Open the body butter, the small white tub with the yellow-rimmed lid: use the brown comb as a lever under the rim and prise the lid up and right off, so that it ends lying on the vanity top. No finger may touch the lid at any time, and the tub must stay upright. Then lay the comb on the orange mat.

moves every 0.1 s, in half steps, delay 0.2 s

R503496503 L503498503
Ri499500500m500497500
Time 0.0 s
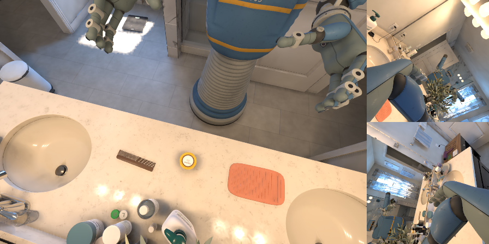C567 R458567345517508402409539488154t526483696i537667699m507668700r478668694e413541496 L573578315414497450450491586154t526517696i537333699m507332700r478331694e677500378

Ri496500500m500469498r500484502
Ri493500499m501431477r500434490
Ri492500499m503417440r502408454
Ri494501499m503442434r504425417
Rm502477456r504468430
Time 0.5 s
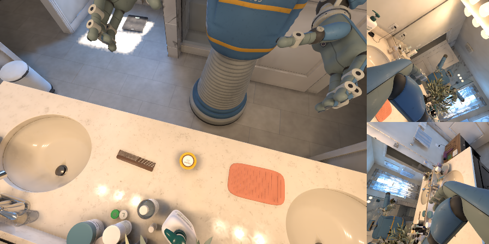C567 R458567345517508402409539487129t526483696i531666698m508609684r478617689e413542497 L573578315414497450450491586154t526517696i537333699m507332700r478331694e677500378

Ri499500500
Rm501499491r500500490
Rt500501500i500499500m501500493
R496510491502496504500t500509502i500491503
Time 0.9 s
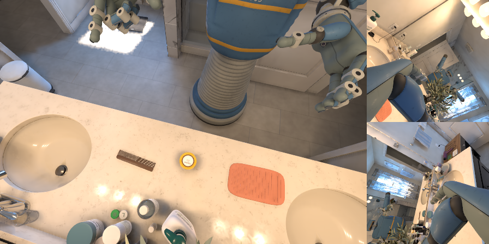C567 R458567345517508402409539487111t527482696i527668697m510570627r482564609e413542497 L573578315414497450450491586154t526517696i537333699m507332700r478331694e677500378

R487532475505490511500t500515502i500487502
R473562455508480518500t500513501i500483501
R460588439513472525500
R450606428518466529500i499489500
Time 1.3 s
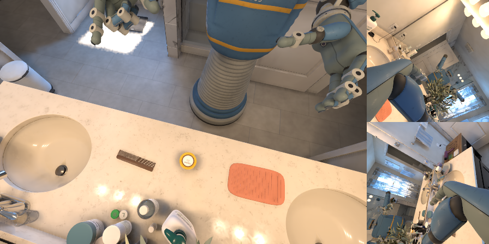C567 R457571343520511403408536485094t527493698i527655700m511570620r481564606e413544497 L573578315414497450450491586154t526517696i537333699m507332700r478331694e677500378

R447612425519462533500t500500498i500487500
R448614423520462535500t500504498i500487500
R449614424523462536500t500510500i500488500 L505496502
R450614422523464538500t500512500i500488499
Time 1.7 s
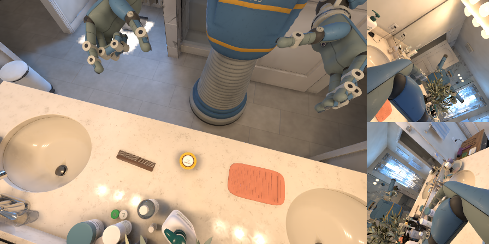C567 R450590330537524410408522468079t527499698i527637700m511570620r481564606e411549495 L572578315414498450450491586154t526517696i537333699m507332700r478331694e677500378

R450612422524464540500t500512500i501488493
R451612421526464543500t500511500i502488486
R453612420529466544500t500511500i501495491
R455610419529466546500t500511500i502497491
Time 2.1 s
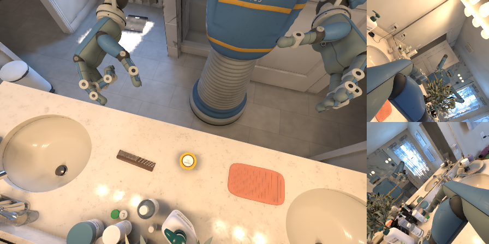C567 R442611316550545426415508448056t527513698i528620694m511570620r481564606e414543482 L573578315414497449450491586154t526517696i537333699m507332700r478331694e678500378

R460606420530466548500t500510495i501498494
R463602422531468550500t501510489
R466596425530468552500t501505491
R473590431531470554500t501503492
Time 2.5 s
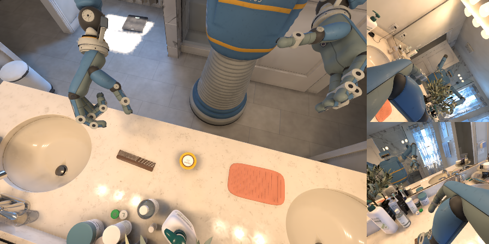C567 R434633303551568448429499429039t527528695i530614682m511570620r481564606e425535455 L573578315414498449450491586154t526517696i537333699m507332700r478331694e678500378

R478584436531472554500t500504494i500499500
R485574441530474557500t500506500i501495499m500500498r500501498
R490566448531474559500t500500499i500500501m499500500r500501500
R497554455527476556500t500501499i500499500
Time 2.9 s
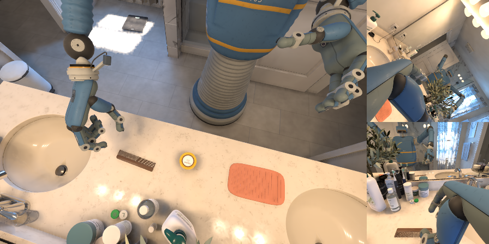C567 R428651293537589472447496416031t528535684i530614681m511570620r481564606e443535428 L573578315414497449450491586154t526517696i537333699m507332700r478331694e678499378

R502542466526480552500t501506497i501495499m500500496r500500497
R505530476520486544500t501501498i500500499m501500500r500499500
R506518484516490535500t501498496i500504500r500499501
R506508493509494525500i499505501m500500503
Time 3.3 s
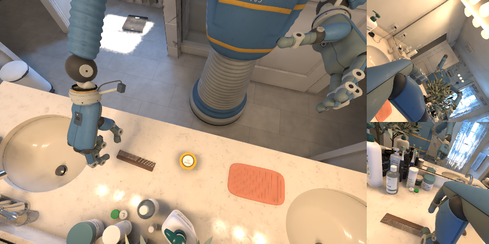C567 R425662287512599492461497408025t529539683i530609681m510570617r481565604e462539409 L573578315414497449450491586154t526517696i537333699m507332700r478331694e677499378

hold
R503496501
hold
hold
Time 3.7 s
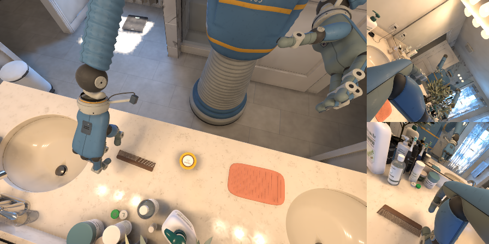C567 R425664285500600497465498406031t529535680i529614682m511570620r481564606e470539405 L573578315414497450450491586154t526517696i537333699m507332700r478331694e677499378

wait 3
R502494504
R502492505
hold
R502494505
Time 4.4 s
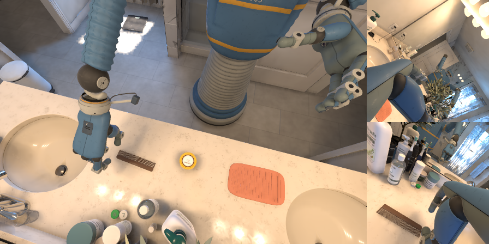C567 R425664285499600497465497406031t529536680i529614682m511570620r482564606e471539404 L573578315414497450450491586154t526517696i537333699m507332700r478331694e678499378

hold
hold
hold
R504516505
R507540506503502501500
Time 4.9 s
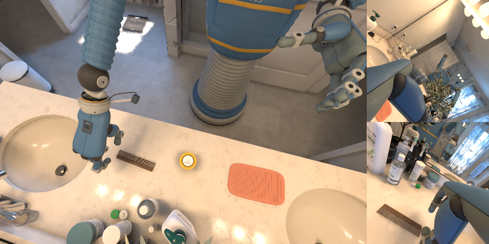C567 R425664286499600497465497406031t529536680i529614682m511570620r481564606e470538405 L573578315414497450450491586154t526517696i537333699m507332700r478331694e678499378

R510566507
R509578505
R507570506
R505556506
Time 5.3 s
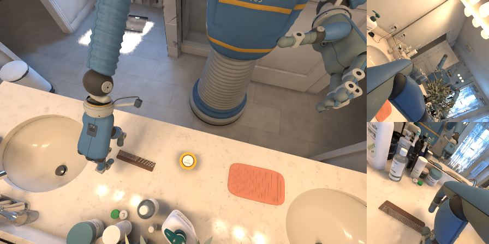C567 R426673286499600499464499407031t529536680i529614682m511570620r482564606e471545402 L573578315414497450450491586154t526517696i537333699m507332700r478331694e677499378

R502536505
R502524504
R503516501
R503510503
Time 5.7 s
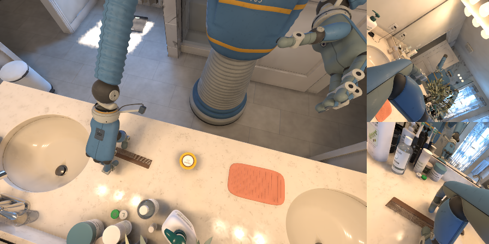C567 R426682287499600499464498407031t529536680i529614682m511570620r481564606e470549401 L573578315414497450450491586154t526517696i537333699m507332700r478331694e678499378

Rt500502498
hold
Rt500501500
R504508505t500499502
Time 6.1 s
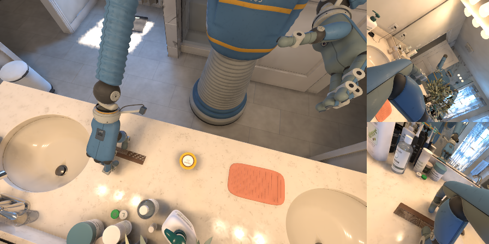C567 R426682286498600498464497407028t529537678i530613681m511570620r481564606e470551401 L573578315414497450450491586154t526517696i537333699m507332700r478331694e677499378

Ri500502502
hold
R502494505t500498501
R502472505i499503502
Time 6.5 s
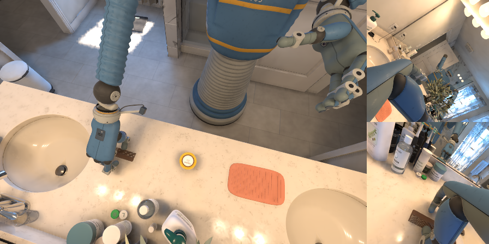C567 R426682286498600498464497407028t529537679i530613681m511570620r482564606e470551401 L573578315414497450450491586154t526517696i537333699m507332700r478331694e677499378

R495442509t499498500i499503502
R484414509500498500500
R464406518i500499499
R442422528502496499500t500501500
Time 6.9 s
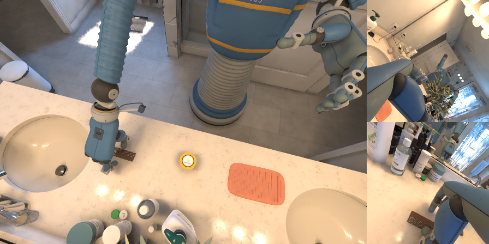C567 R425678287499600498464498407032t529535679i529615683m511570620r481564606e470548402 L573578314414497450450491586154t526517696i537333699m507332700r478331694e678500378

R424454536502494499500
R413490537502494499500
R417526535501494497500
R432558530499496498500
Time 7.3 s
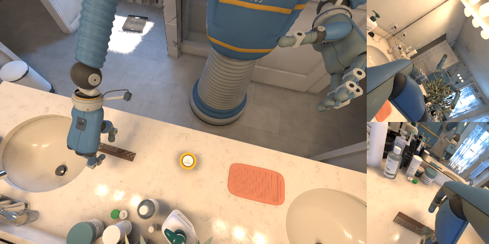C567 R414666291498600498467498405030t529536679i529614682m511570620r481564606e461541409 L573578315414497450450491586154t526517696i537333699m507332700r478331694e678499378

R455568522
R476564515
R491548509
R501534506499500503500
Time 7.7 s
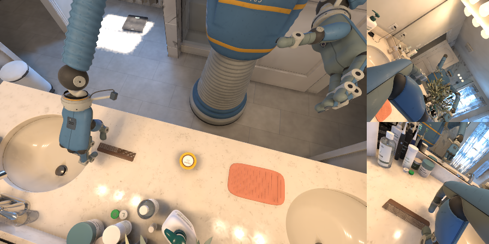C567 R404676295500600499469499405030t529536679i529614682m511570620r481564606e454550411 L572578315414498450450491586154t526517696i537333699m507332700r478331694e678499378

R500524504
R502514504
R502508504
R502508505500500500500
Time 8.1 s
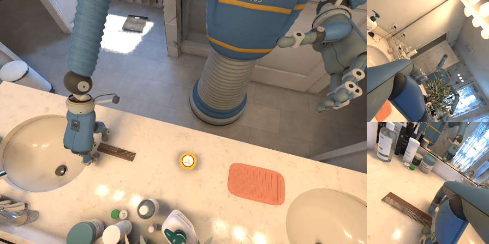C567 R403682295499600498469498405030t529536679i530613681m511570620r481564606e452556411 L573578315414497450450491586154t526517696i537333699m507332700r478331694e678499378

Rt501499501
hold
hold
Rt501506497i501496497
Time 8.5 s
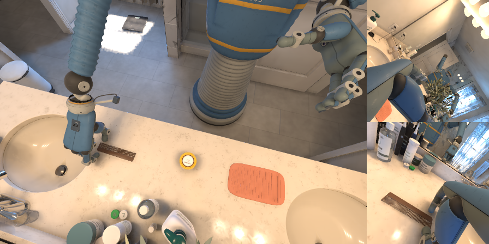C567 R403682295499600498469498405030t529536679i530613681m511570620r481564606e451557412 L573578315414497450450491586154t526517696i537333699m507332700r478331694e677499378

hold
Ri501496498
Rt500502499i501495500
hold
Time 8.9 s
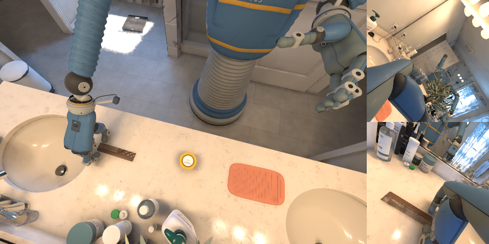C567 R403683295499600498469498405024t530540676i530610678m511570620r481564606e451557411 L573578315414497450450491586154t526517696i537333699m507332700r478331694e677500378

Rt500503500i501495500
Rt500507500i500495500
R504500505t500505500i500495500
Rt500503500i500496500
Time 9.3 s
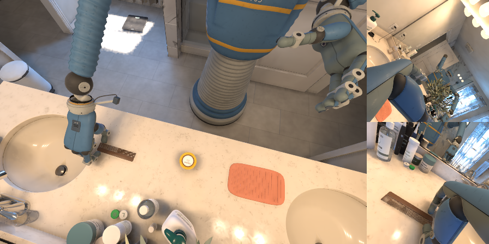C567 R403683295499600498469498405017t530545676i531604678m511570620r481564606e451557412 L573578315414497450450491586154t526517696i537333699m507332700r478331694e678499378

Rt500499500i500499500m500500499
Rt500502499i500498499m500500496r500501496
Rm500499495r500500495
Rt500504499i500496499m500499495r500500495
Rm500500495r500500495
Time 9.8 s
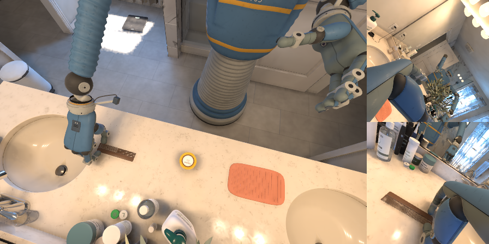C567 R403683295499600498469498405016t529545676i531603678m511570616r481565603e451557412 L573578315414497450450491586154t526517696i537333699m507332700r478331694e678499378

Rm500500495r500501495
R504502505m500500495r500501496
Rm500500495r500501496
R505504506
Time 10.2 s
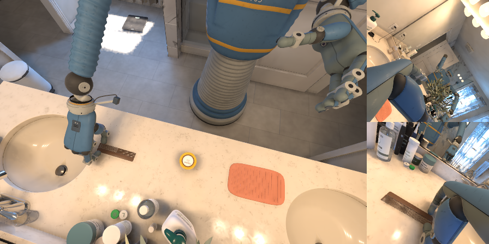C567 R403683295499600498469498405015t529545676i531603678m511569610r481565596e451557411 L573578315414497450450491586154t526517696i537333699m507332700r478331694e678499378

Rm500501497r500502497
R505506506
Rm500502498
hold
hold
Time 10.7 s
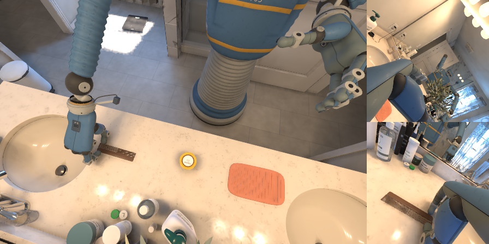C567 R403683295499600498469497405017t529545676i531603678m511572604r481568592e451557411 L573578315414497450450491586154t526517696i537333699m507332700r478331694e678499378

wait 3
R505496506502500499500 L496504502495502498500t500492502i500508501m500508500r500508500
R505486506 L487512501489504496500t500489502i500512501m500512500r500512500
R504472505503502497500 L478524499484504494500t500489501i500512500m500512500r500512500
R503456503501504493500 L469530499479506492500t500489500i500511500m500512500r500512500
R502438499503508488500e515502489 L462534499476506491500t500490499i500512500m500512500r500512500
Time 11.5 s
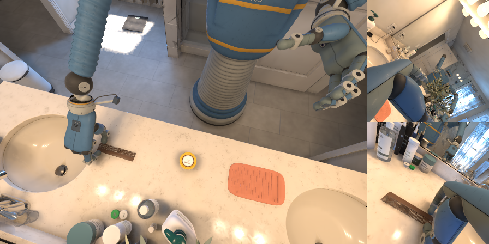C567 R403683296499600498469498405017t529545676i531603678m511572604r481568592e451557412 L572579315413497451451494587143t527510698i537342700m507340700r478339694e676500377

R503430501503512483500e519502483 L461538500475506489500t500490500i500512500m500512500r500512500
R506422499507518477500e521510479 L459540501476506486500t500489500i500512500m500512500r500512500
R511416495507522471500 L457542502478504486500t500488500i500512500m500512500r500512500
R515416495509524467500 L454542501479502483500t500490500i500512500m500512500r500512500
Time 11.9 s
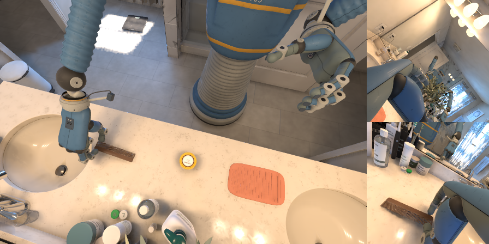C567 R403674295507600499464502407017t529545676i531603678m511572604r481568592e453551412 L564585314411496455455511588110t527495698i537360700m507358700r478357694e660509368

R520416495509524465500 L452544500481502482500t500490500i500512500m500512500r500512500
R531416495509526465500 L450544501482500480500t500490500i500512500m500512500r500512500
R544414496509526465500 L448544501484500479500t500490500i500512500m500512500r500512500
R564412500509524465500 L448544501485496476500t500490500i500512500m500512500r500512500
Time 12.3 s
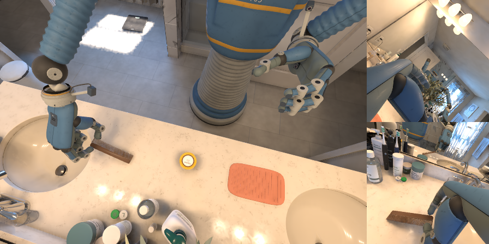C567 R407660294526596501453514413017t529545676i531603678m511572604r481568592e454550411 L556593314410499457459527587080t527481698i537376700m507374700r478373694e646515364

R581410505508520468500 L448544501487496475500t500490500i500505500m500505500r500505500
R596416509507518473500 L449544503489494474500t500490500i500504500m500505500r500505500
R606422512505516478500 L449544503489492476500t500498500i500503500m500502500e420526507
R614438515505512482500 L449542503491490475500t501487497i500511498m500507498r500503500
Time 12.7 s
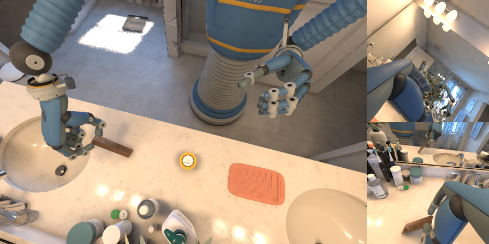C567 R416648294543590500445526420017t529545676i531603678m511572604r481568592e456545411 L547601314411507456462539584056t527469698i537388700m507386700r478386694e636519364

R621452516506510484500 L447540504493490475500t500499500i500501500m500501500
R626468518507508486500 L449540503495490474500t501485497i500506498m500504499
R628476517505506487500 L451540502497488473500t499502501i500495501m500499501
R630482516503504488500 L451538502497486475500
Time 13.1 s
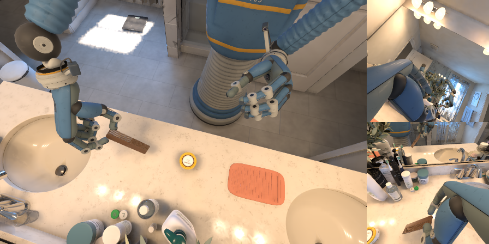C567 R434636295553585498442534426017t529545676i531603678m511572604r481568592e463528414 L538609314414517451464550579040t527459697i537395699m507391699r478389694e622523366

R631486518504504489500 L451534504497486475500
R631488518504504489500 L451534504499486474500
R633490517504504489500 L454534505499486474500e460526509
R632492515502504490500 L456534504500486476500e474534496
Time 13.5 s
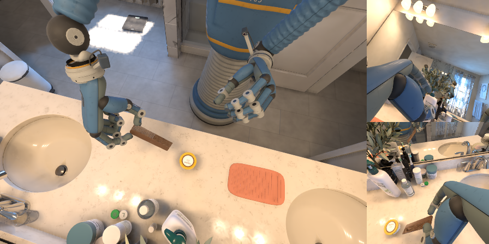C567 R459633298559581496441540430017t529545676i531603678m511572604r481568592e474514417 L528618313423529443467557575044t526460698i537390700m507390699r478389694e609526370

R628496517503504492500 L456532504501484478500e477538493
R617496516503504492500 L461528502502486479500e483538490
R602498513504502494500 L466522502503488481500e493542484
R579498510502502495500 L475518503502492486500e496534486
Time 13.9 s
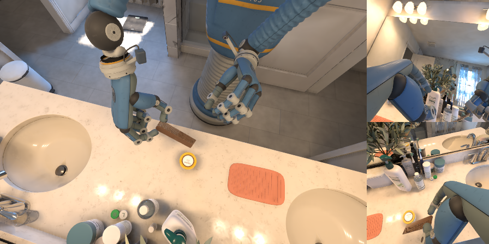C567 R478632300562578495441543432017t529545676i531603678m511572604r481568592e481508418 L521624313432538437468561572045t526461698i537390700m507390700r478389694e606529371

R561498508 L483510501500494491500e492524493
R537496505501500497500 L490506502500498496500e492516497
hold
R506496504 L502498504
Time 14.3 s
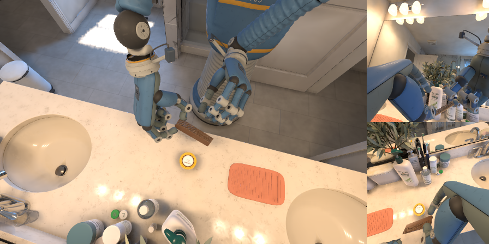C567 R494633302564576495440545434017t529545676i531603678m511572604r481568592e489504418 L516629313441546433469564571045t526461698i537390700m507390700r478389694e603534370

hold
hold
L505496502500500500500
hold
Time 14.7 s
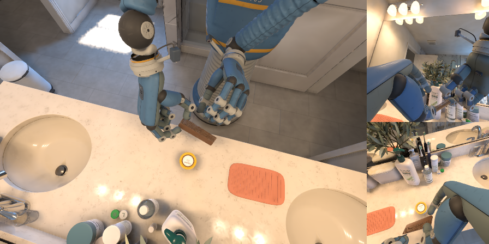C567 R495633302565576495441546434017t529545676i531603678m511572604r481568592e489504418 L516629313441546433470564571045t526461698i537390700m507390700r478389694e603535370

hold
R504496500
hold
hold
hold
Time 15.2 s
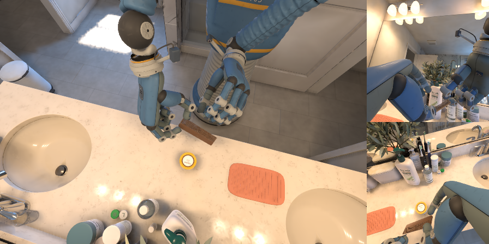C567 R496633302565576495441546434017t529545676i531603678m511572604r481568592e489504418 L516629313441546433470564571045t526461698i537390700m507390700r478389694e603534370

hold
L491506491t500495500i500505500m500505500r500505500
L482516480501500502500
L470526467i500505500m500505500r500505500e494554481
L465528461500500504500t500496500i500505500m500505500r500505500e506570469
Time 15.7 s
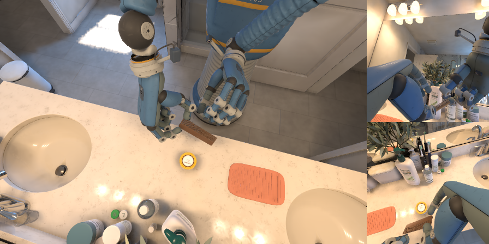C567 R496633302565576495441546434017t529545676i531603678m511572604r481568592e489504418 L515630312441546433470564571039t527458698i537393700m507393700r478392694e603535370

L468526462i500505500m500505500r500505500e508566470
L474522468t500497500i500505500m500505500r500505500e502556479
L481514478t500496500i500505500m500505500r500505500e497540488
L486508484i500505500m500505500r500505500
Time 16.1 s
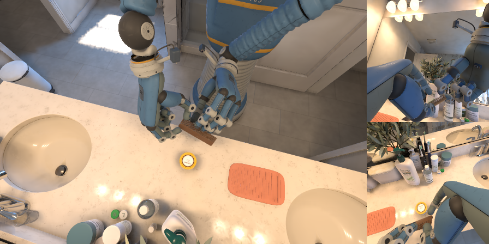C567 R496633302565576495441546434017t529545676i531603678m511572604r481568592e489504418 L509635305441545433468563571028t527454698i537399700m507399700r478398694e603543366

Lt500496500i500506500m500505500r500505500
Lt500496500i500506500m500505500r500505500
L503498501t499496500i500506500m500505500r500505500
Lt499496500i500506500m500505500r500505500
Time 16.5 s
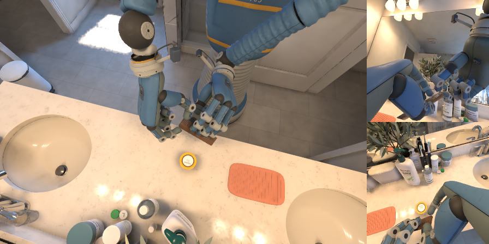C567 R496633302565576495441546434017t529545676i531603678m511572604r481568592e489504418 L506637302441545433468563571017t527449698i537406700m507406700r478405694e602548365

Lt500496500i500506500m500505500r500505500
L503496501t500496500i500505500m500505500r500505500
Lt500495500m500505500r500505500
Lt500495500
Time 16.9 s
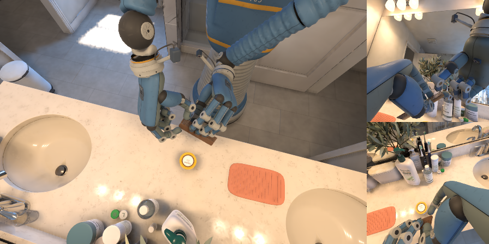C567 R496633302565576495441546434017t529545676i531603678m511572604r481568592e489504418 L506637302441545433468563571005t526444698i537414700m507412700r478411694e602548365

Lt501494498i500505498m500501499r500506500
R503496503 Lt502482494i500512495m500504497
Lt503470488i499518492m500508495r500505498
Lt504467487i499519492r501506497
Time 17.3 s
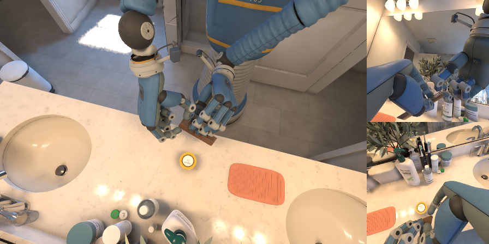C567 R496633302565576495441546434017t530545676i531603678m511572604r481568592e489504418 L506637302441545433468563571000t527442698i537417700m507416699r478417694e602548365

Li499519492m501508496
Lr501504498
Li498520492m501507497
Lt503467487
hold
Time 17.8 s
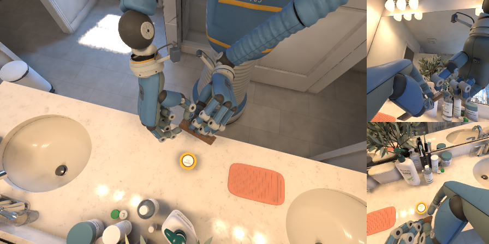C567 R496632302565576495441546434017t530545676i531603679m511572604r481568592e489504418 L506637302441545433469563571000t527441698i538417699m508417698r478418694e602548365

hold
L505492502
hold
L505492502
R503498503500500500500
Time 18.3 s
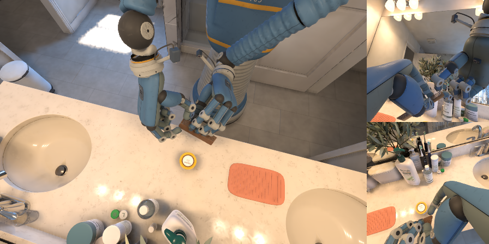C567 R496632302565576495441546434017t530545676i531603679m511572604r481568592e489504418 L506637302441545433469563571000t527441698i538418700m508417699r478418694e602548365

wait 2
Rt500503499i500497499
Rt501499504i499505508m500499501
Rt500483517i496527520m500499505r500499503 L503494503
Rt497462522i494551519m500498510r500498507
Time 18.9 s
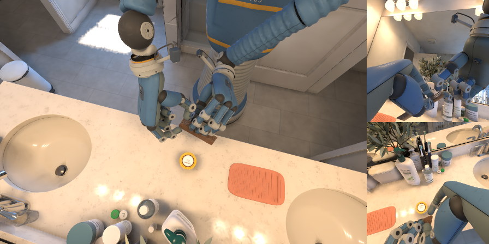C567 R496632302565576495441547434017t530545676i531603679m511572604r481568592e489504418 L506637302441545433469563571000t527441698i538418700m508417699r478418694e602547365

R503496501t497449514i498551507m500498512r500497510
Rt499458502m500500509r500498510
Rt499477497i501511498m500501505r500499507
Rt499491498
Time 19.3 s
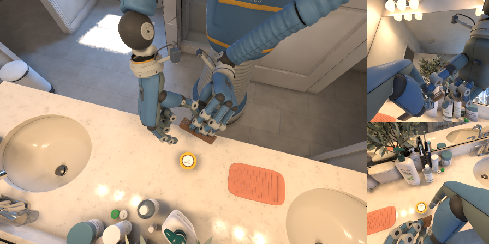C567 R496633302565576495441547434090t528498699i526660699m511569616r482565601e489504418 L506636303441545433468563571000t527441698i538417700m508417699r478418693e603547365

Ri500502500m500500501
Rt500504501i500495501
R493486503t500517502i500483502 L504498498499500498500
R477472504498500501500t500517501i500482501 L506500493500502496500
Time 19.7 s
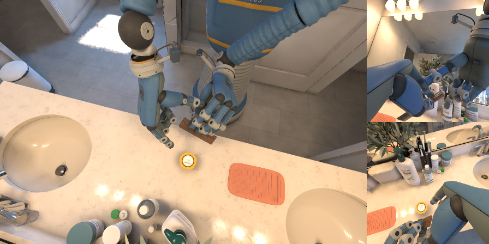C567 R496633302565576495441546434109t527483696i527666698m511570619r482564606e489504418 L506637303441545433468563571000t527441698i538417700m508417699r478418693e603547365

R459472501488502503500t499512500i499487500 L511502484498502490500
R447490500476504504500t499510500i499489500 L515504476496504486500
R452524495466506507500t500506500i500493500 L520510462495506478500
R464552492461508506500t500505500i500495500 L526516446493510470500m500506498
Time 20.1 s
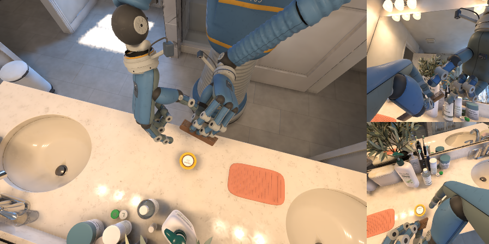C567 R490629301564576490440542432077t526504698i526643699m511570619r482564606e484503421 L508638300442547434472565570000t527441698i538417700m508417699r478418693e603546365

R481574491459510507500t500504500 L534522434491510465500
R493588490459510507500t500504500i500499500 L540526427490512463500
R501596487459510507500t500501500i500498500 L541530425489510461500
R503600481461510506500t500503500i501495500m500500497r500501497e358686500 L540532423491510460500
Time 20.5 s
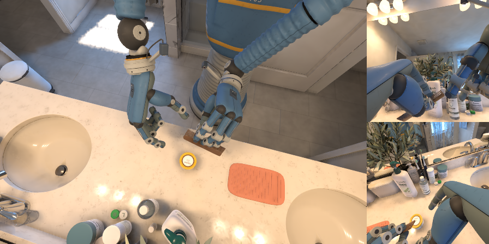C567 R484639298560575473436525427069t526509698i526638699m511570619r482564606e468508426 L511641291447553434487572568000t527441698i538417700m507417699r478418693e605544365

R507594477465510505500t500501500i501500500m500500501r500501500e398682487 L540538418491510460500
R516584473470508502500t500501500i500502500m500500501r500500501e435666477 L543542415491510460500
R523566472478506499500e466630473 L546548412490510463500
R524548476 L548550411491510465500
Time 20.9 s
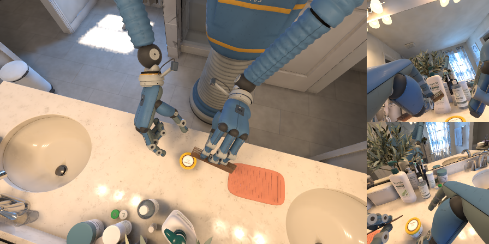C567 R485657293553570453431504428066t526512698i527637699m511570620r482565606e442539426 L519649275457562434512576564000t527441698i538417700m507417699r478418693e607543364

R519528485 L544550417491508471500
R513512494497500499500 L540546427494506476500
L533540446494504483500
L526530460497502488500
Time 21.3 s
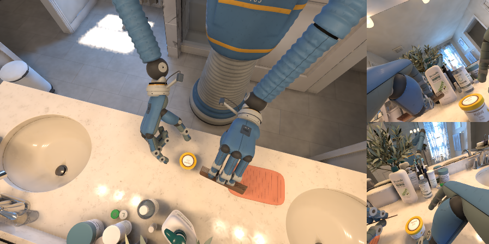C567 R487664289553567449430501428066t527512698i526638699m511570620r482565607e441549424 L525658261464566434528575559000t527441698i538417700m507417699r478418693e608547362

L516520477497500493500
hold
hold
hold
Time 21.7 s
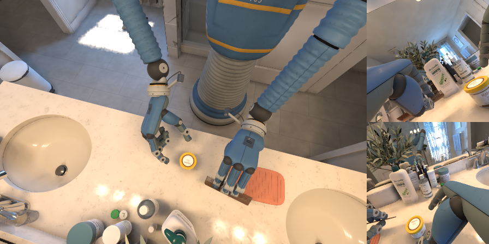C567 R488664289553567448430500428066t527512698i526638699m511570620r482565607e440550424 L529663254467567433535574557000t527441698i538417700m507417699r478418693e609553360

L503496501
hold
R505500498t500504500i500495500 L501500502
R515512489 L495512509499498503500
R525526478t500504500 L487526515499496503500
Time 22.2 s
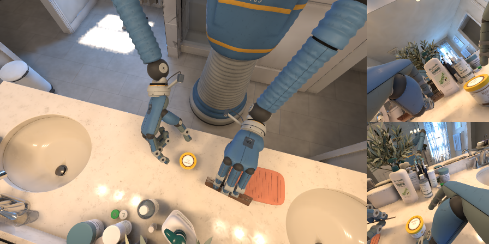C567 R488664289553567448430500428066t527512698i526637699m511570620r482565607e441550423 L529664254468567433535574557000t527441698i538417700m507417699r478418693e608554360

R534540467i500497500m500500499r500500499 L478538523498494505500
R537544461498502501500t500499500i500499500m500501500r501500500 L472540526498494505500e490572493
R537540466t500501500m500500501r500500501 L471532528497494503500t502467487i497521491e500564491
R532532473i500501500m500500501r500500501 L478520525e502556490
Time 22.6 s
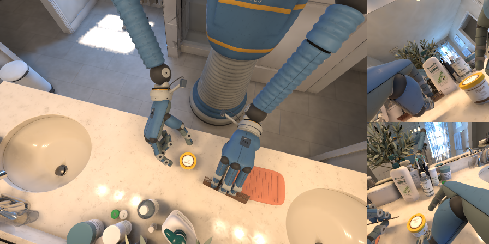C567 R491669286554567449431501428059t527516698i526632699m511570619r482565606e443553419 L527667256468566432533575557000t527441698i538417700m507417699r478418693e606558360

R524522480 L483508521
R518514487 L488504518
R510506493 L492500512501502502500
hold
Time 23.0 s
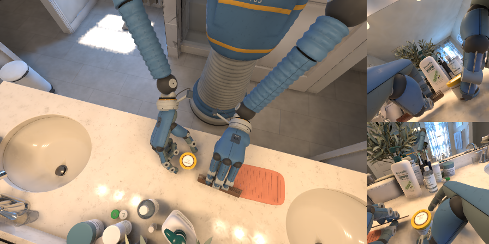C567 R496676280553567448430500428059t527516698i526632699m511570620r482565607e448560413 L523673260470565430530576557000t526440697i535417700m507417699r478419693e606565359

hold
R503496503
hold
Rt500501500i500498500 Lt504466486
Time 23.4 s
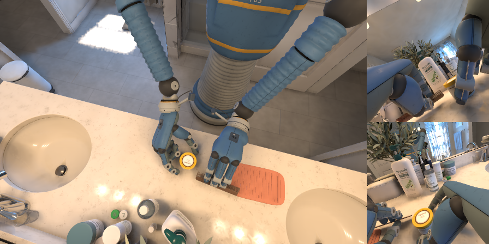C567 R497677279553567448430500429059t527517698i526632699m511570620r482565607e450561412 L521673261469565431530576558000t526440697i535417700m507417699r478419693e606565360

Rt500505500i500495500 L501496502498500501500t504464485i501523490m501506497
Ri500495500 L500496504498502501500
R503496501t500504500i500495500 L499498507497502499500
Rt500504500i500495500 L497498508497502499500
Rt500504500i500495500 L495500509496502500500
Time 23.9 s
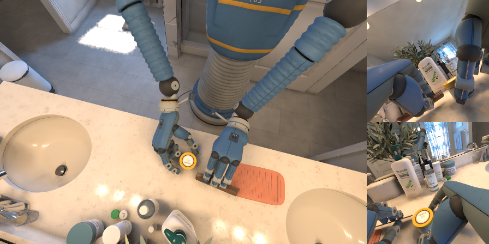C567 R497677279553567448430500429053t527520698i526628699m511570620r482565607e450561412 L521673261468564430530576557000t527440697i538417700m508417699r478419693e606566360

Rt500504500i500495500 L495500509
Rt500504500i500495500 L496500511498502501500
Rt500504500i500496500 L496498511498502501500
Rt500505500i500496500 L496498511
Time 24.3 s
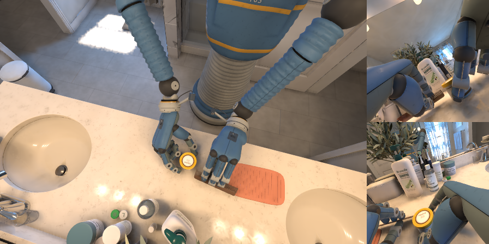C567 R497677279553567448430500429046t527525698i527622700m511570620r482565607e450561412 L520674262468563429531577555000t527440697i539417700m508417699r478418693e605567360

Rt500506500i500496500 L495498509
Rt500507500i500496500 L497498508
Rt500501500i500496500 L495498509
R501500502t500505500i500498500 L496498511
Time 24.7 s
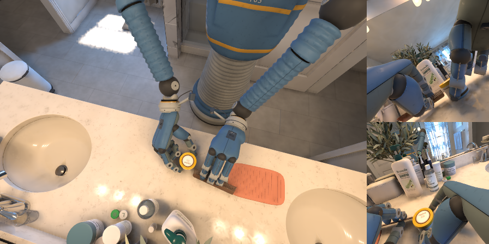C567 R497677279553567448430500429037t527531698i527617700m511570620r482565607e450561412 L519674263467562429531578554000t527440697i539417700m508417699r478418693e604568360

R503506501t501519497i502485497m500500497r500500497 L492498512e505522496
R503510503t502533492i504472493m500499495r500500495 L492496512e513526490
R503514503t502539489i505464490m500499495r500500495 L492496510i496524489e517528488
R503514503m500500495r500500495 L493496510500502500500
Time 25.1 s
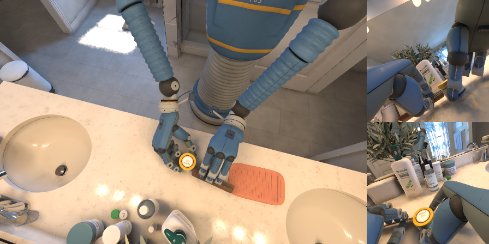C567 R497677279553567448430500429033t527534698i527615699m511570618r482565605e450562412 L517674265467563429531578554000t527440697i539417700m508417699r478418693e604568360

Rt502538490i505463490m500500495r500500495 Li500523490
Rm500500495r500501495 Lt507464485i505522491
Rm500500495r500501496
R503514503m500500495r500501496 Li498524489
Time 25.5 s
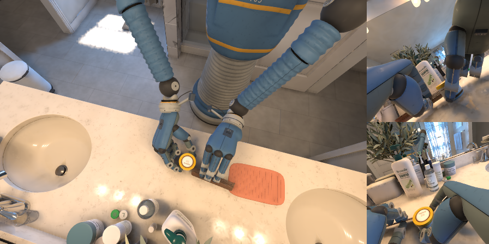C567 R497677279553566447430499429031t528535698i527615699m511569611r482565598e449563412 L517674266468562429532578554000t525440697i536417700m508417699r478419693e606569359

Rm500500495r500501496
L498496505
Rt501538489m500501497r500502497 L501492502501502502500t508465486i505522491
L503490501502502504500
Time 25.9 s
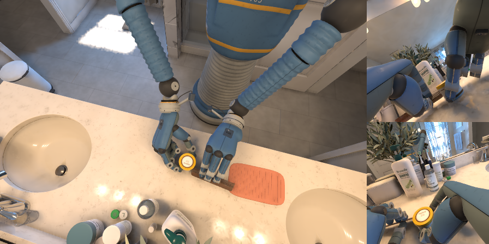C567 R497677279553566447430499429031t528535698i527615699m511570604r482566593e449563412 L516674266467563429532578554000t523440697i531416700m508417699r478419693e606569359

Rm500502498r499502498 L503486501502500505500
L502484504503500507500i500524490
L500482504
L498480505501500508500
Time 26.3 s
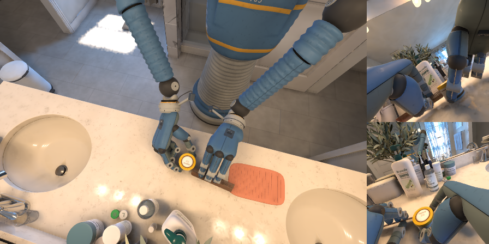C567 R497677279553566447430499429032t528535698i527615699m511571602r481569590e449563412 L517673265466563430530578555000t526440697i537417700m508417699r478418693e607568358

L496478506501502508500
L496478506501502508500
L498480505
hold
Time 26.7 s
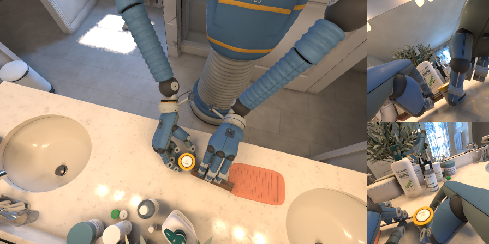C567 R497677279553566447430499429032t529535698i527615699m511572601r481569590e449563412 L516672266464562430528578556000t526441697i538417700m508417699r478418693e608568358

hold
hold
R506504504t501526494i504476495
R506498504t500506499i501494499 L496494506
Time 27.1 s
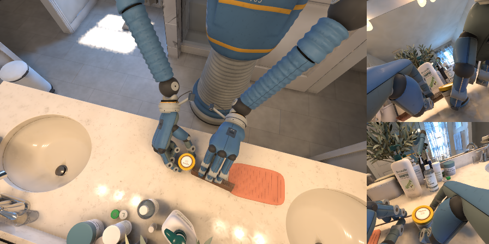C567 R497677279553566447430499429032t529535698i527615699m511572601r481569590e449563412 L517670266463562431527579556000t526441697i538417700m508417699r478418694e608567358

R505496502t500499500i500501500 L497492508
R505496502502498499500t500498500i500502500 L497492508
R502498505t500497500i500502500
R496496511t500493500i500504500m500499502r500499502 L499494507
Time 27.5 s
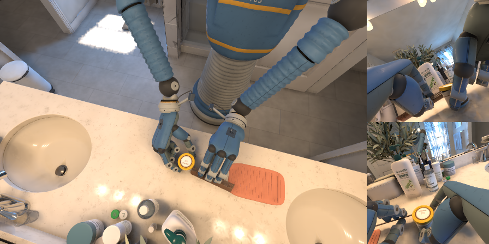C567 R496677279553567447430500429035t529534698i527618699m511572601r481569590e449562412 L516670266462562431527579556000t526440697i538417700m508417699r478418694e608566358

R482488523t499484500i500513500m500499509r500498508
R469480534t498480500i500521500m500499509r501496510 L502492504
R456468548t498481500i499519500m500500510r501497510 L502492504
R447454557i500510500m500500509r500499508 L500492504
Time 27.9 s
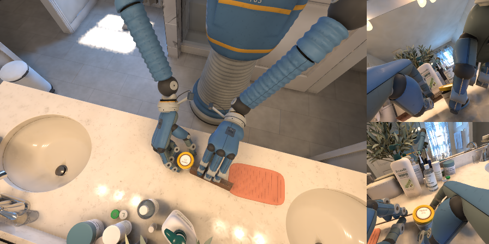C567 R495677281553567448430500429052t528522698i527628700m511570608r481567595e446561415 L515669267462562431527578556000t526440697i538417700m508417699r478418694e608566358

R437438565m500500507 L502492504
R432424568r500500503 L502492504500498500500
R431416571m500500502 Lt506464485i498523489m500506497
R433410570 L502494504
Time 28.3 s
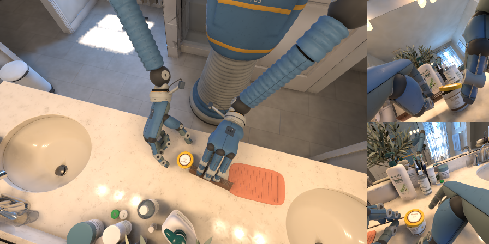C567 R485669291553567447430499429074t526507698i527642700m511570618r481565605e437553426 L515669267462562431527579556000t526440697i538417700m508417699r478418694e608565358

R434406569r500500501 L502494504
R437406565 L500494504i494524489
R443412558
R452422550 L502492504
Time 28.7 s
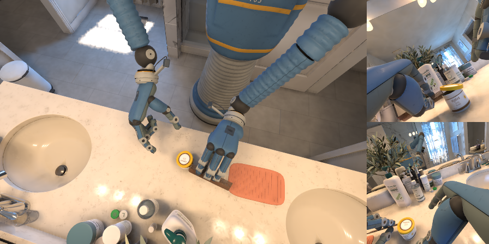C567 R473654302553566447430499429074t526506698i527642700m511570620r482565606e429541443 L515668267463562431526579556000t529440698i541417700m507417699r478418694e608565359

R463438539 Li504523490
R474452529 L501492502
R486470517
hold
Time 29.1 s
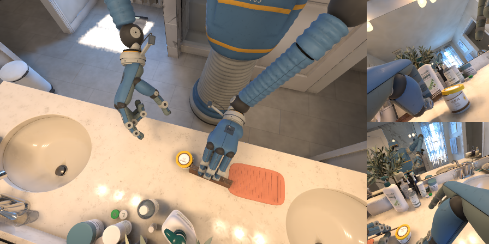C567 R465643310553566447430500429074t526506698i527642700m511570620r482565607e426535453 L515668267463562431526579556000t526440697i532416700m507417699r479420693e608564359

Lt503465485i499525489
L503496503
hold
Li505524490
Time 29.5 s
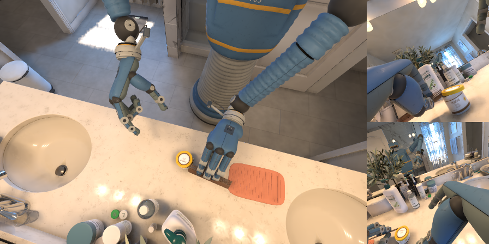C567 R463640312553567448430500428074t526506698i527642700m511570620r482565607e426532456 L514667267463562431527578556000t526439697i531416700m507417699r479420693e607564359

hold
L504496500
L515492493499502498500
L525486487498506496500
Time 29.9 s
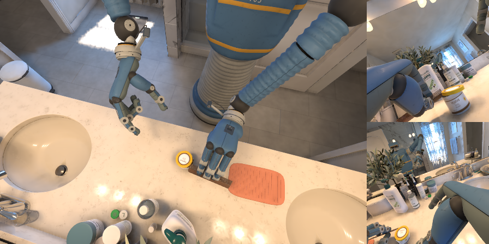C567 R463640312553567448430500428074t526506698i527642700m511570620r482565607e426532456 L514667268463562431527578556000t528439697i536416700m507417699r479419693e607564359

L536478488496516491500t501465486i498525489r500502499
R503494503 L541474495493526485500
L538474507492532482500
L531476515491534480500
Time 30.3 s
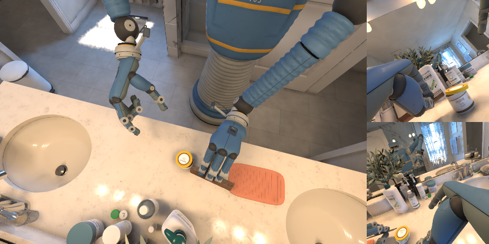C567 R463640312554567448430500428074t526506698i527642700m511570620r482565607e426532456 L517666266462562431530578554000t529439697i537416700m507417699r478419693e610562358

L519480522491534480500
L511482524491532480500
L496486526491526480500
L484490527490520483500
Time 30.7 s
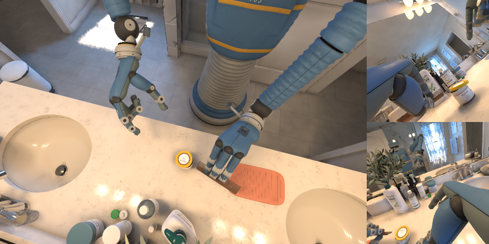C567 R463640312553567448430500428074t526506698i527642700m511570620r482565607e426532456 L522662268456563436549577542000t528439697i535416700m507417699r478419693e615553357

L473490523492512486500
L471492519493504490500t501466486
L470492516492500493500
L470490516492500493500
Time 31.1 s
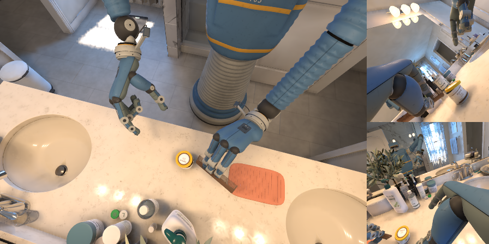C567 R463640312553567448430500428074t526506698i527642700m511570620r482565607e426532456 L519661272455564438562572530000t528439697i535416700m507417699r478419693e613548359

L470490516490500492500e468512512
L468490517489500490500e477510508
L477492512e487514501
hold
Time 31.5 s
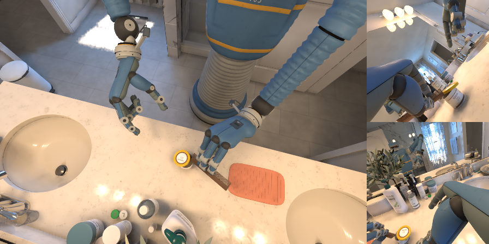C567 R463640312553567448430500428074t526506698i527642700m511570620r482565607e426532456 L513660274458563435566570526000t528439697i535416700m507417699r478419693e608547362

Lt500466486
hold
hold
L486492508498498490500e493504503
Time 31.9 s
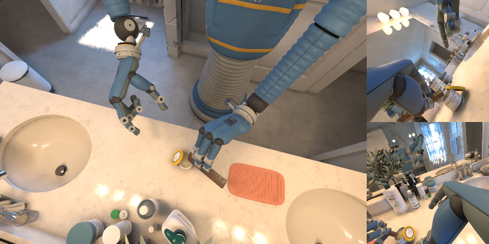C567 R463640312553567448430500428074t526506698i527642700m511570620r482565607e426532456 L511659275460563433568569525000t528439697i535416700m507417699r478419693e607547362

L466488513498496481500e485494511
L447482519497494473500e472484521
L440482523499492470500e464484527
L438484523501492473500t499466486i501526489e461492526
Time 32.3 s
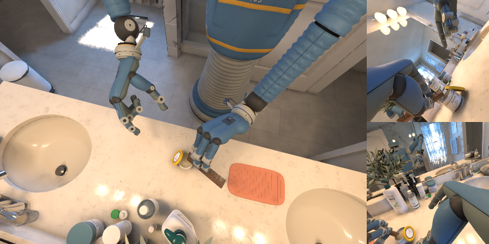C567 R463640312553567448430500428074t526506698i527642700m511570620r482565607e426532456 L508659276465565432572565525000t528439697i535416700m507417699r478419693e606545364

L438488523503492477500e461506522
L440494523505494482500e465516516
L441496520508494488500i491522490m500506497e472524510
L444498521e480538500
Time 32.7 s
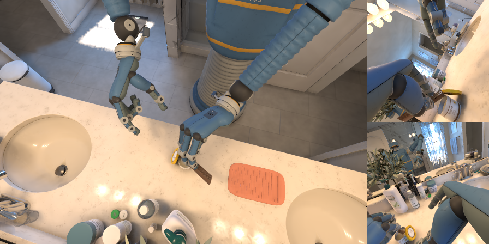C567 R463640312553567448430500428074t526506698i527642700m511570620r482565607e426532456 L499658279478569431579554529000t528440698i545418700m507417699r478417694e601542368

L450500520e491550489
L458502519503500503500e501552482
L470500511505502506500e507550477
L483496506e509540481
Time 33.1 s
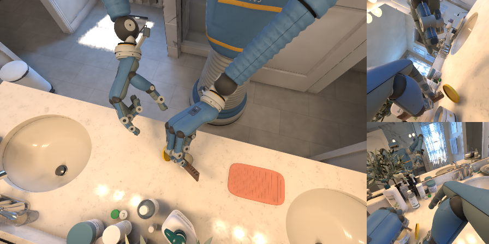C567 R463640312553567448430500428074t526506698i527642700m511570620r482565607e426532456 L488658282485573433582547533000t525440697i540417700m507416700r478416694e597545369

Lt502465486i495524489r501506498
hold
hold
Lt507465486i505524490
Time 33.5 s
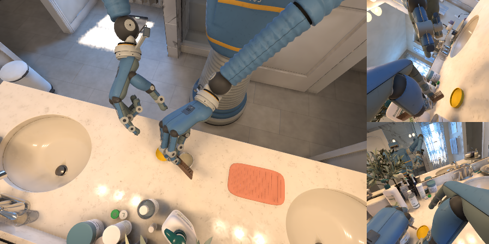C567 R463640312553567448430500428074t526506698i527642700m511570620r482565607e426532456 L485659283484574435581548534000t523440697i536417700m507416700r478417694e598548368

hold
hold
L520484495502498504500
L543472489505494506500
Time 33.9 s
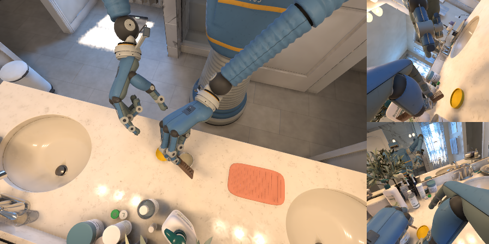C567 R463640312553567448430500428074t526506698i527642700m511570620r482565607e426532456 L485659283483574435581549534000t526440697i539417700m507417699r478417694e599548367

L580462477509490509500
L608462467512488512500
L629470460515486515500
L636478456516484517500e607486456
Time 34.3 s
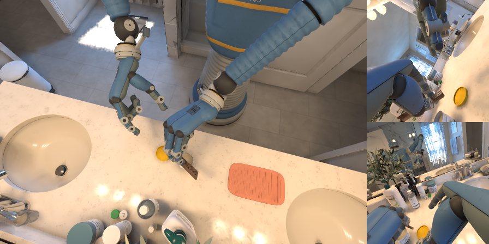C567 R463640312554567448430500428074t526506698i527642700m511570620r482565607e426532456 L492655281482575436577551538000t527440698i540417700m507417699r478417694e608542364

L638490456518482516500e608496458
L636494456517482514500e608502462
L636500456517482514500
L637504458517482514500
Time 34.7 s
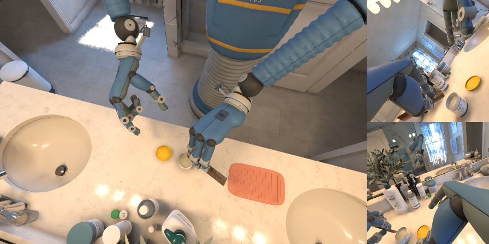C567 R463640312554567448430500428074t526506698i527642700m511570620r482565607e426532456 L512652275480578441569554548000t527440698i540417700m507417699r478417694e623539358

L639512457517482514500i495524488r501506497
L637520458517482514500
L633536460515484515500e600546475
L623548462515484513500e592558476
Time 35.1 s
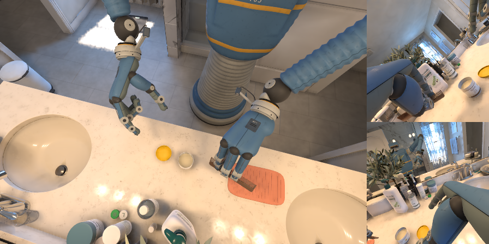C567 R463640312554567448430500428074t526506698i527642700m511570620r482565607e426532456 L534653268478582447559554560000t527440698i540417700m507417699r478417694e642539353

L604562469512488512500
L579566476509490509500
L551564486
L530556493503496503500
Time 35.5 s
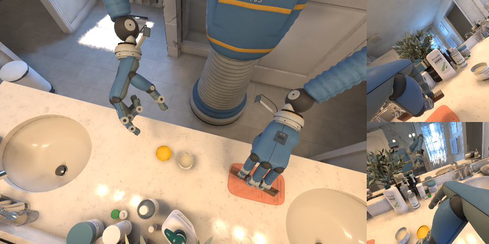C567 R463640312553567448430500428074t526506698i527642700m511570620r482565607e426532456 L555661261476584452549553569000t527440697i539417700m507417699r478418694e661545350

L517540499
L509526500
R503496503 L505514502
hold
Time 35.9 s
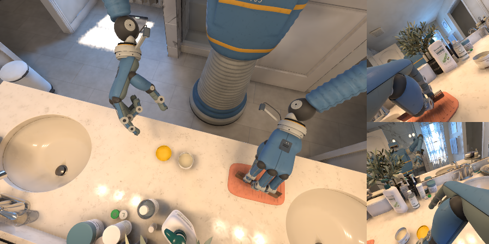C567 R463640312553567448430500428074t526506698i527642700m511570620r482565607e426532457 L561672259475585454545552572000t527440697i539417700m507417699r478418694e665555348

L503498503499498498500
hold
hold
hold
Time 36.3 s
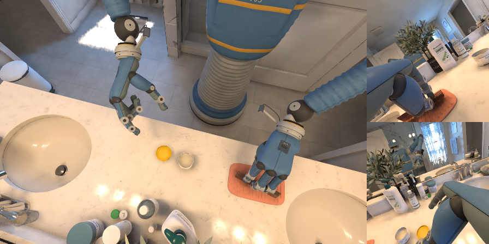C567 R463640312553567448430500428074t526506698i527642700m511570620r482565607e426532456 L562673259475585454545552572000t527440697i539417700m507417699r478418694e665556348

L503496501t501482494i497513495m500503499r500503499
L503494501t500499500i500501500m500501500r500501500
L503492501t500501500i501499500m500498500r500498500
L503490503t500502500i501498500m500497500r500497500
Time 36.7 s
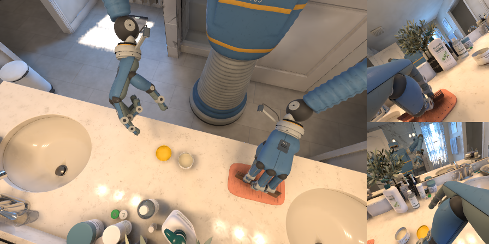C567 R463640312553567448430500428074t526506698i527642700m511570620r482565607e426532456 L562673259476585454545552572000t527441698i538416700m507416700r478418694e664555348

L505490506t500503499i500497499m500496499r500495500
L506490508t500507500i500489500m500490500r500488500
L508490514t500515500i499479500m500482500r500484500
L510490517t500521501i498478500m500477501r500479500
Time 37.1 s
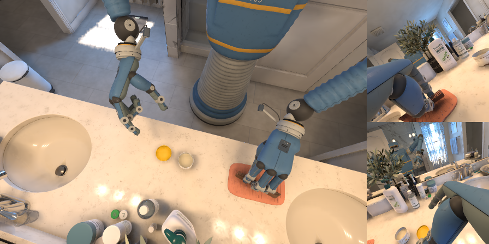C567 R463640312553567448430500428074t526506698i527642700m511570620r482565607e426532456 L562672259476585454545552572004t527444698i539414700m507413699r478414694e664554348

L515490524t500520500i498479500m500481500r500477500
L518488529t500510500m500487500r500485500
L522486539t500505500r500492500
L523478542
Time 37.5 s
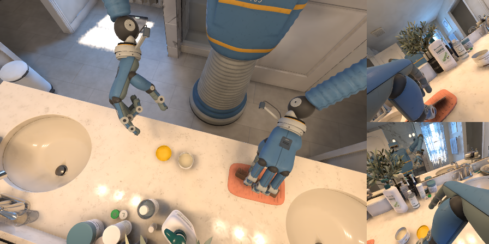C567 R463640312554567448430500428074t526506698i527642700m511570620r482565607e426532457 L563671262476585453545553572054t527466698i537385700m507387699r478386694e667552348

L528460547e528474509
L531446554
L532430558t500499500
L534418561
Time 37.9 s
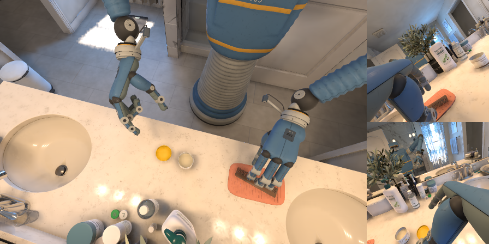C567 R463640312554567448430500428074t526506698i527642700m511570620r482565607e426532457 L567668269476585453545553572061t527469698i537382700m507383700r478382694e670548350

L533410560
L532408556
L527412551
L525422541
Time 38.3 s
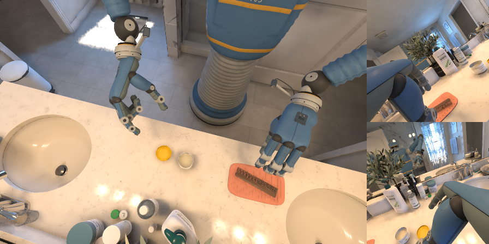C567 R463640312554567448430500428074t526506698i527642700m511570620r482565607e426532457 L572655279475585453544553572060t527468698i537382700m507383700r478382694e678537354

L519438533e523456527
L515454524e515472519
L509472516e507486510
Le499494503
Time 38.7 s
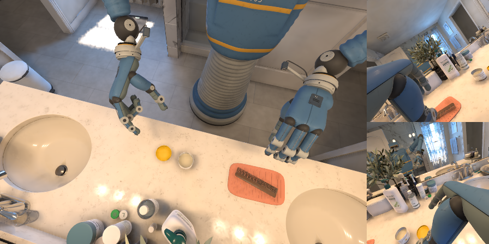C567 R463640312554567448430500428074t526506698i527642700m511570620r482565607e426532456 L576641286475585453545553572060t527468698i537382700m507383700r478382694e684525361

hold
hold
L503496501
hold
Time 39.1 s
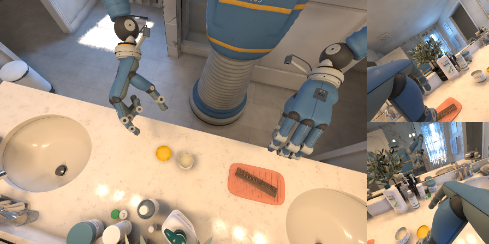C567 R463640312553567448430500428074t526506698i527642700m511570620r482565607e426532456 L577638288476585454545552572060t527468698i537382700m507383700r478382694e686523363

hold
hold
hold
hold
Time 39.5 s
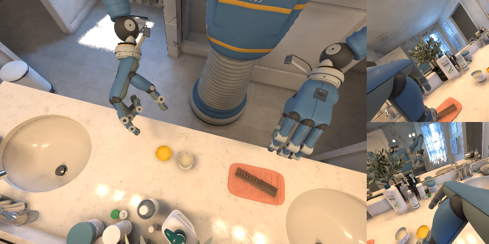C567 R463640312553567448430500428074t526506698i527642700m511570620r482565607e426532456 L577638288476585454545552572060t527468698i537382700m507383700r478382694e686522363

hold
hold
hold
hold
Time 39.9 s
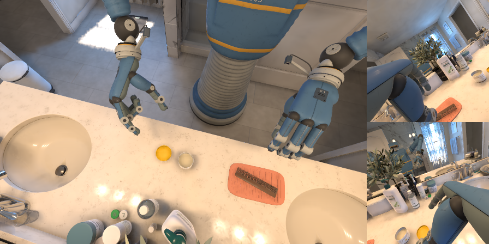C567 R463640312553567448430500428074t526506698i527642700m511570620r482565607e426532456 L577638288476585454545552572060t527468698i537382700m507383700r478382694e686522363

done
